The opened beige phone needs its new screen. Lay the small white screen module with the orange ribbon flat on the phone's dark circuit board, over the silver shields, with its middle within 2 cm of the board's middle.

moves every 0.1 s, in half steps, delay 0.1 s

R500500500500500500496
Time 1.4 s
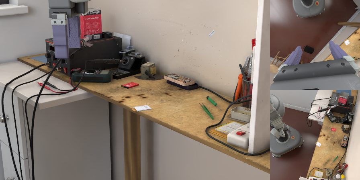C518 R459559499500600500513500599094e422424499

R504504505497504498500
R510510513495510494492
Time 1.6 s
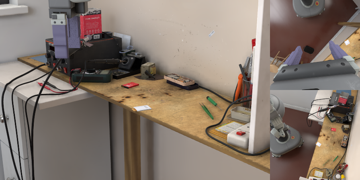C518 R460559499500600500513500599094e422424499

R521520529490518487500
R535534547486526482495
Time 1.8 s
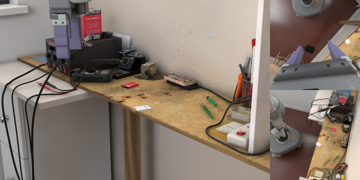C518 R460560500502600498516502599086e423425501

R546544562483530477500
R556548572481534475496
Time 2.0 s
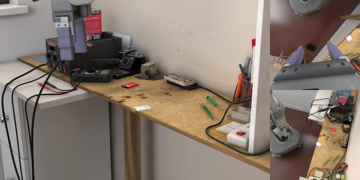C518 R463563503506600494524504597081e424426507

R560548576479536474500
R561548579479536474496
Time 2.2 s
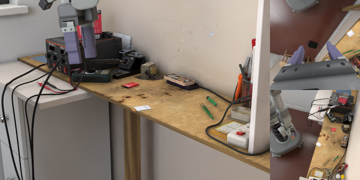C518 R468567509512599488534507594077e427430518

R562548580479536474500
R564546581479536474496
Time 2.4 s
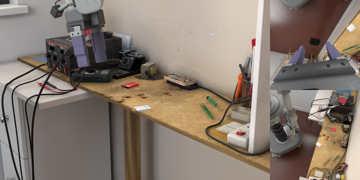C518 R473571515517597481544510589073e428436532

R564546581478536473500
R564546581479534471496
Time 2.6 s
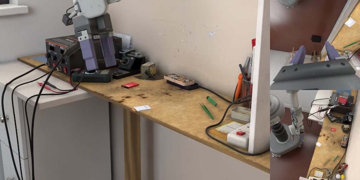C518 R478575522521594473554512583069e427443546

R561546582479534471500
R561548582481534473500
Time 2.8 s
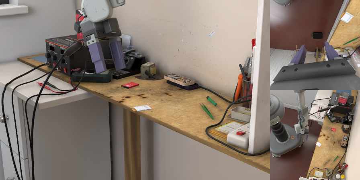C518 R483579528525591465563512577065e423453560

R558550582479536474500
R558552582479536474500
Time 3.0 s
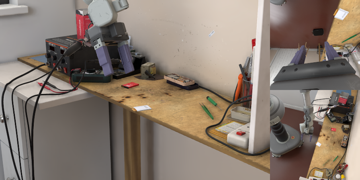C518 R488582535527586458571511569065e419465571

R557556581479536474500
R553560578481534473500
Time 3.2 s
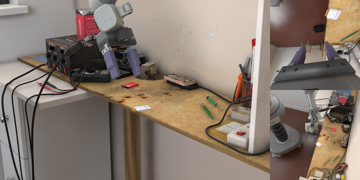C518 R493587542528582450579510561065e415478579

R547566576481534473500
R540572570481532475500
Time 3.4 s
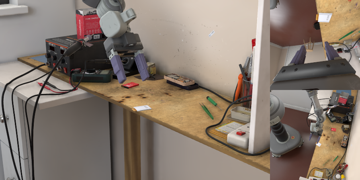C518 R498591548529576442585507552065e413492583

R528574559484528478500
R516572545489522484500
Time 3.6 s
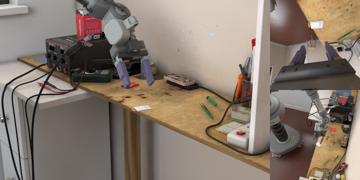C518 R501597554528571435590504543065e413506583

R507560528493512490500
R501544516498506496500
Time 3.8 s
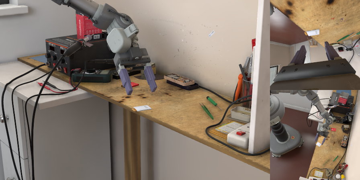C518 R502603558527567431593501537065e416517581

R500528507
hold
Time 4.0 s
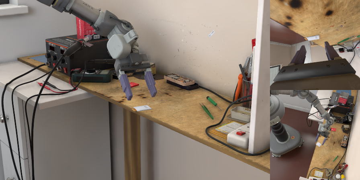C518 R502607559527566430593500536065e418523579

hold
hold
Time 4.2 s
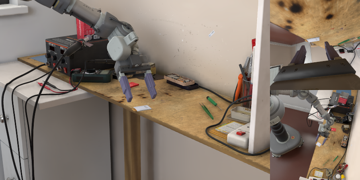C518 R502608559527566430593500536065e418524578

hold
R498504499500500500495
R498510496500500500491
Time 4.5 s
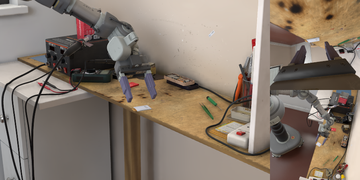C518 R502608560527567430593500536065e418524578

R496516495
R496518495500502500500
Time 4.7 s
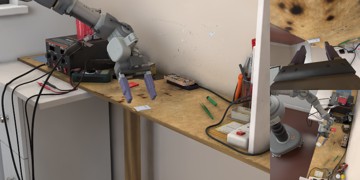C518 R502609559527567430593500536065e418524578

R497518498
R498514499
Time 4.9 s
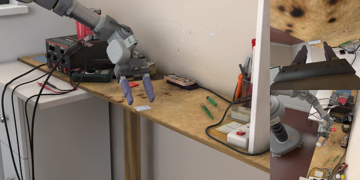C518 R501611559526566430594500535056e419526577

R498512499
hold
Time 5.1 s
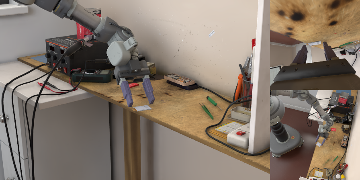C518 R501612559526566430594500535056e419526577

hold
hold
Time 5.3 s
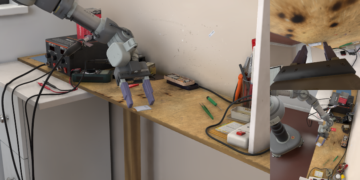C518 R501612559526566430594500535056e419527576

R500500500500500500482
hold
hold
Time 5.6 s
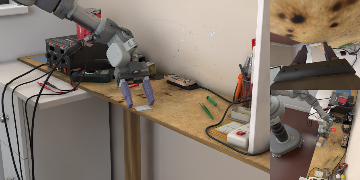C518 R501612559526566430594500535056e419527576

hold
hold
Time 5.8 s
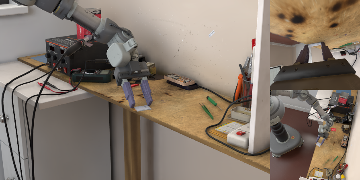C518 R501612559526566430594500535043e419527576

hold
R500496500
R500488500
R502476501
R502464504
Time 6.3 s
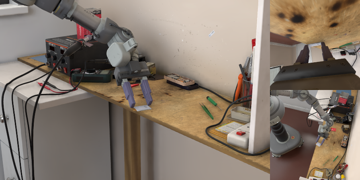C518 R501612559526566430594500535043e419526577

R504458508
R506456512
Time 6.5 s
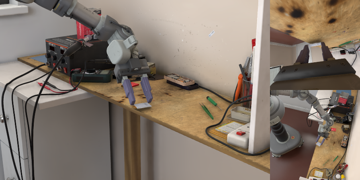C518 R501610559526567430594500535043e419525577

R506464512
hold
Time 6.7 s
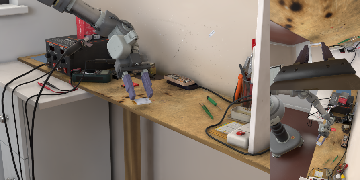C518 R502606560526567430594500535044e418522578

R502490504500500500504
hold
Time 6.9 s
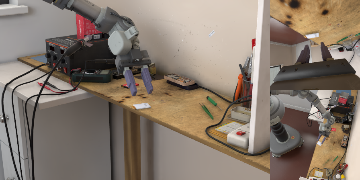C518 R502604561526567430594500535038e418521579

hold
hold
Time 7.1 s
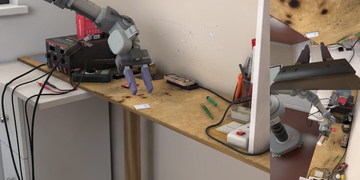C518 R502603561526567430594500535038e418521579

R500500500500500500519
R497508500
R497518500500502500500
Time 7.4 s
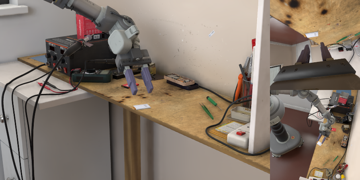C518 R502603561526567430594500535038e418521578

R494526501500504500500
R496528502
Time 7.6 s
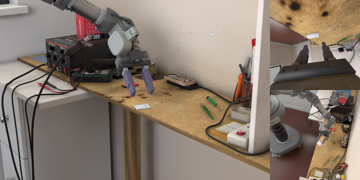C518 R502605561526567430594500535056e419522578

R496524502500504500500
R494520501500504500500
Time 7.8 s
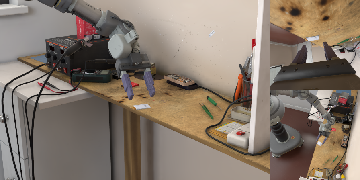C518 R502607561525566430594500534057e420524577

R495518504500504500500
R496518502500504500500
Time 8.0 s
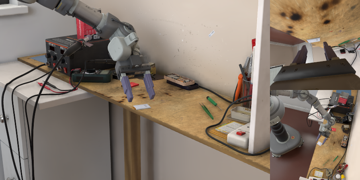C518 R501609561524566429595500532057e420525576

R497518500
R498514499
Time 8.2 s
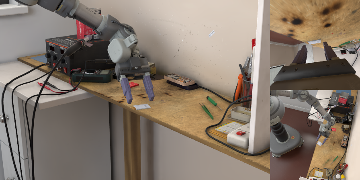C518 R501611562523566429595500531057e421527575

R500510500
R499506502
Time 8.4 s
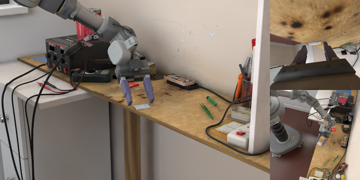C518 R501612562523566429595500531057e422528574

R500504500
hold
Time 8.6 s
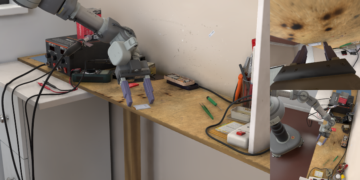C518 R501612562523566429595500531057e422529574

hold
R500500500500500500481
hold
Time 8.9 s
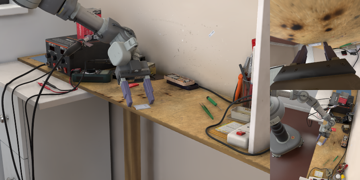C518 R501613562523566429595500531057e422529574

hold
hold
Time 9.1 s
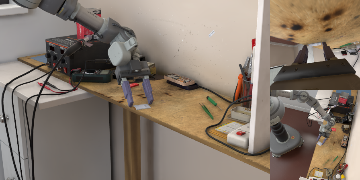C518 R501613562523566429595500531043e422529574

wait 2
R498496499
R498488499
R500476500
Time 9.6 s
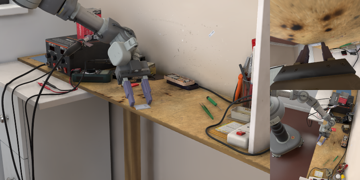C518 R501613562523566429595500531043e422529574

R502462504
R504456508
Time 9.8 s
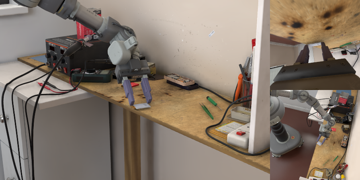C518 R501611562523566429595500531043e421528575

R508456513
R508466513
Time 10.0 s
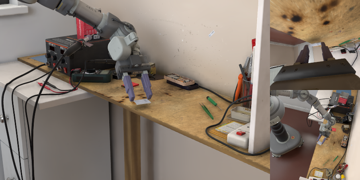C518 R501608562523567429595500531043e421525576

hold
hold
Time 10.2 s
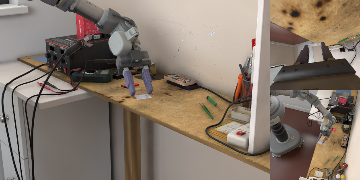C518 R502604564523566429595500531043e421523576

R500496500
hold
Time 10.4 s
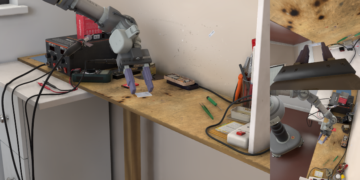C518 R502604564523566429595500531043e421523576

hold
hold
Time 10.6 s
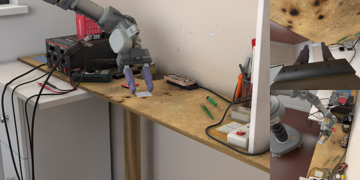C518 R502603564523566429595500531043e421522576

hold
R502498504500492500500
R507496510500484500500
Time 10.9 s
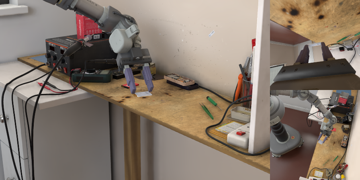C518 R502603564523566429595500531043e421522576

R511492521501472498500
R517488533501462498500
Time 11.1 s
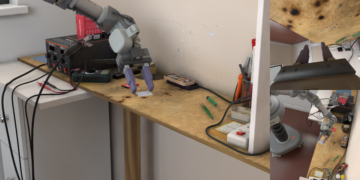C518 R503603565526566430593500536043e420522577

R520486540500456497500
R522486544498454499500
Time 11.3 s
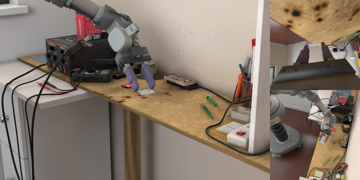C518 R504602568534567434589500546043e417520579

R524486548500454497500
R524486548500452497500
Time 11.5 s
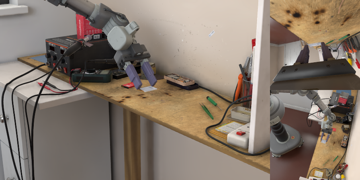C518 R506601571543566438582500557043e414519581

R522488550500452497500
R521490549498452499500
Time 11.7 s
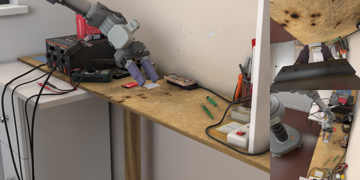C518 R508600575551566445574500567043e411518583

R522492550500454500500
R522492550501454498500
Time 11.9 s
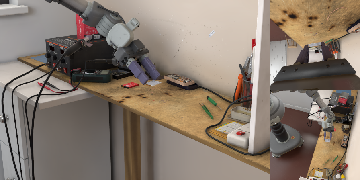C518 R510599579558566452564500577043e409516584

R522492550501454498500
R521492549500454497500
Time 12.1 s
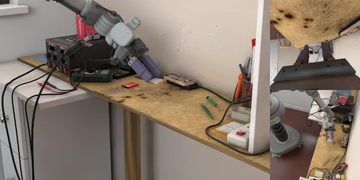C518 R512599583564566460554500584043e407515585

R522494550501452498500
R522494550501452498500
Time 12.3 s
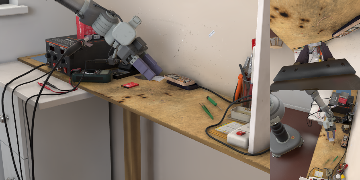C518 R514598587569565468542500591043e406514586

R522496550501452498500
R522496550500454497500
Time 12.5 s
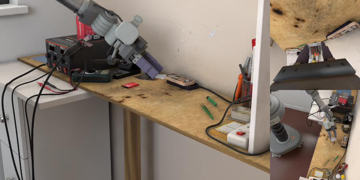C518 R516598592573565478530499596043e406512586

R521498549501454498500
R521498549500454500500
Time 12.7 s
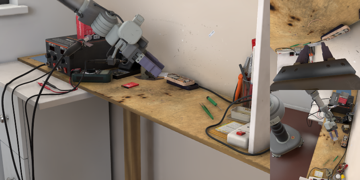C518 R518598596575565488517500599043e406511586

R522500547500454500500
R522500550500452500500
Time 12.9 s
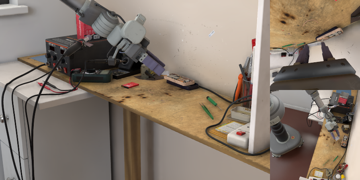C518 R519598600576565497504500600043e408510585

R524502548501452498500
R524502548501452498500
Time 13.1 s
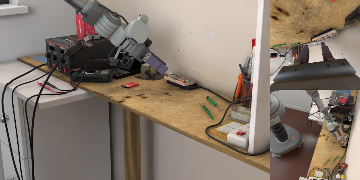C518 R521598604576565507490500600043e411508584

R525506547501454498500
R525506547501454498500
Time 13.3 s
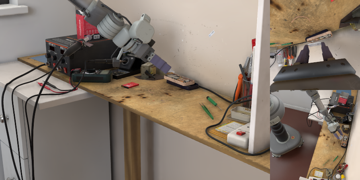C518 R523598608575564517477500597043e415507582

R526508545501454498500
R527510541500456500500
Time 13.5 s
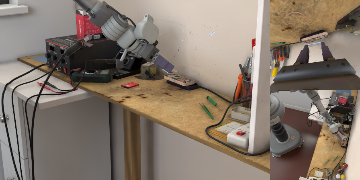C518 R525599612572564527465500594043e419507580

R525510534502464501500
R523510525502474501500
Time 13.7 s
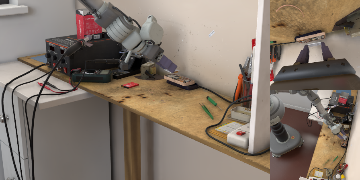C518 R528601616567564537452501587043e428507575

R518508516
R511506508
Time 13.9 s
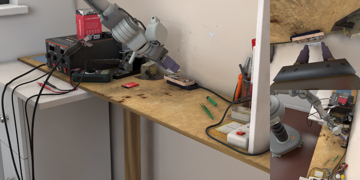C518 R529601617565564540447500585043e430507573

hold
hold
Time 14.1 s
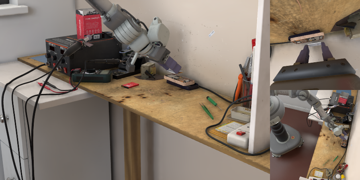C518 R530602618565564541446500584043e433508571

hold
R501506498
R501512496
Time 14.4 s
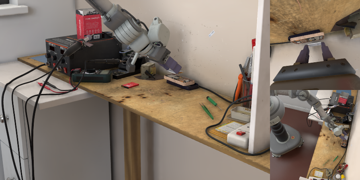C518 R530602618565564541446500584043e433508571

R502516494
R499518494
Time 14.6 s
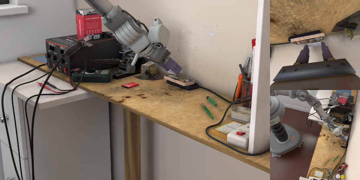C518 R530603618565564541446500584043e433509570

R500516497
R500514497
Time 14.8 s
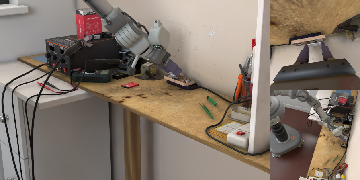C518 R530605617565564541446500584043e433511570

R500510500
R501508498
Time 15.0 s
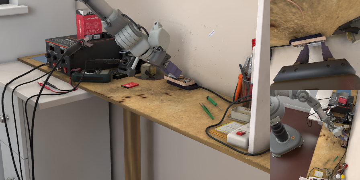C518 R530606617565564541446500584043e433511570

hold
hold
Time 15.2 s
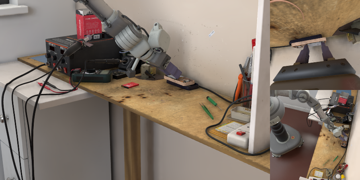C518 R530606617565564541446500584043e433512570

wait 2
R498498499500502500510
R498498499500502500507
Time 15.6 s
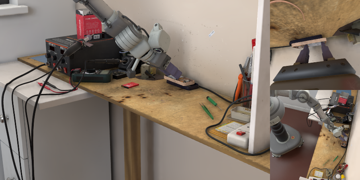C518 R530607617565564541446500584043e433513570

hold
R500500500
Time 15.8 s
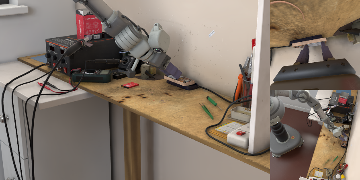C518 R530606617565564541447500585043e433513570

hold
hold
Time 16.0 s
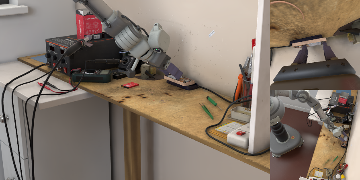C518 R530606617565564541447500585051e433513570

R499494502
R499486502
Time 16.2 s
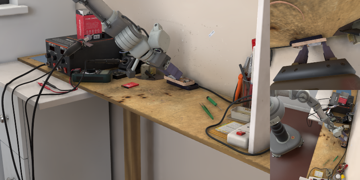C518 R530607617565564541447500585050e433513570

R494468498500500500508
R484448491
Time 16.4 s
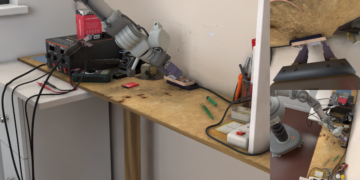C518 R530605617565564541447500585050e433512570

R470428480500500500520
R451416468
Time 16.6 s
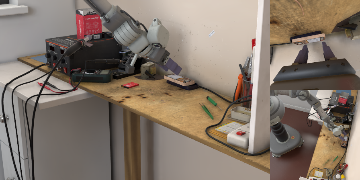C518 R529601617565564541447500585050e432508571

R439418461500500500530
R436428462
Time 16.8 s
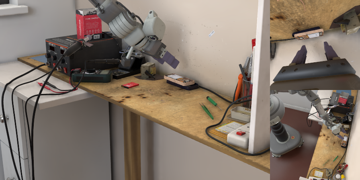C518 R525594614565564541447500585071e429500574

R445448466
R461466475
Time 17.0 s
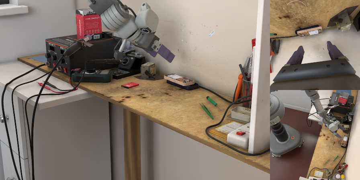C518 R520588611565563541447500585080e424492576

R478482483
hold
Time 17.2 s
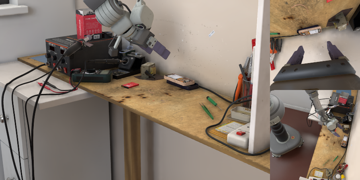C518 R516586609565564541447500585080e421487577

hold
hold
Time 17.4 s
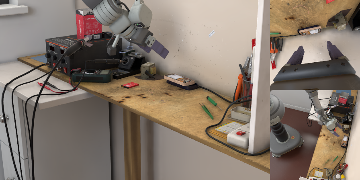C518 R516585608565564541447500585080e420485578

R500498500
Re494506505
hold
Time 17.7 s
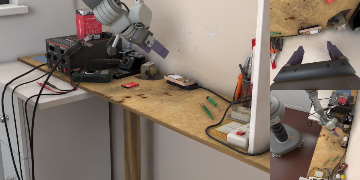C518 R516585608565564541447500585080e420485578

hold
hold
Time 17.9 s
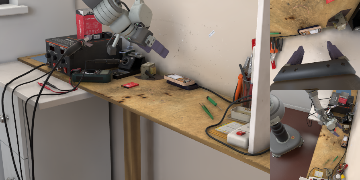C518 R516585608565564541447500585080e420486578

hold
hold
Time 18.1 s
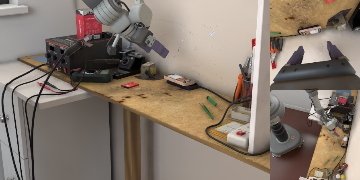C518 R516585608565564541447500585080e419486578

hold
hold
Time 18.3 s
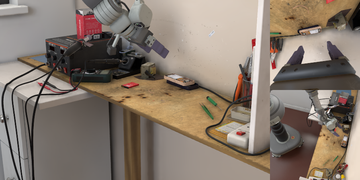C518 R516585608565564541447500585080e419486578

hold
hold
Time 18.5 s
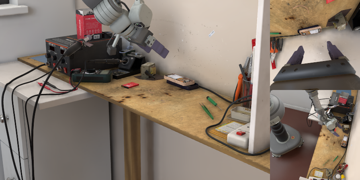C518 R516585608565564541447500585080e419486578

hold
hold
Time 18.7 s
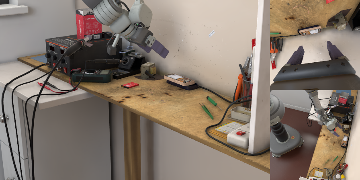C518 R516585608565564541447500585080e419486578

done
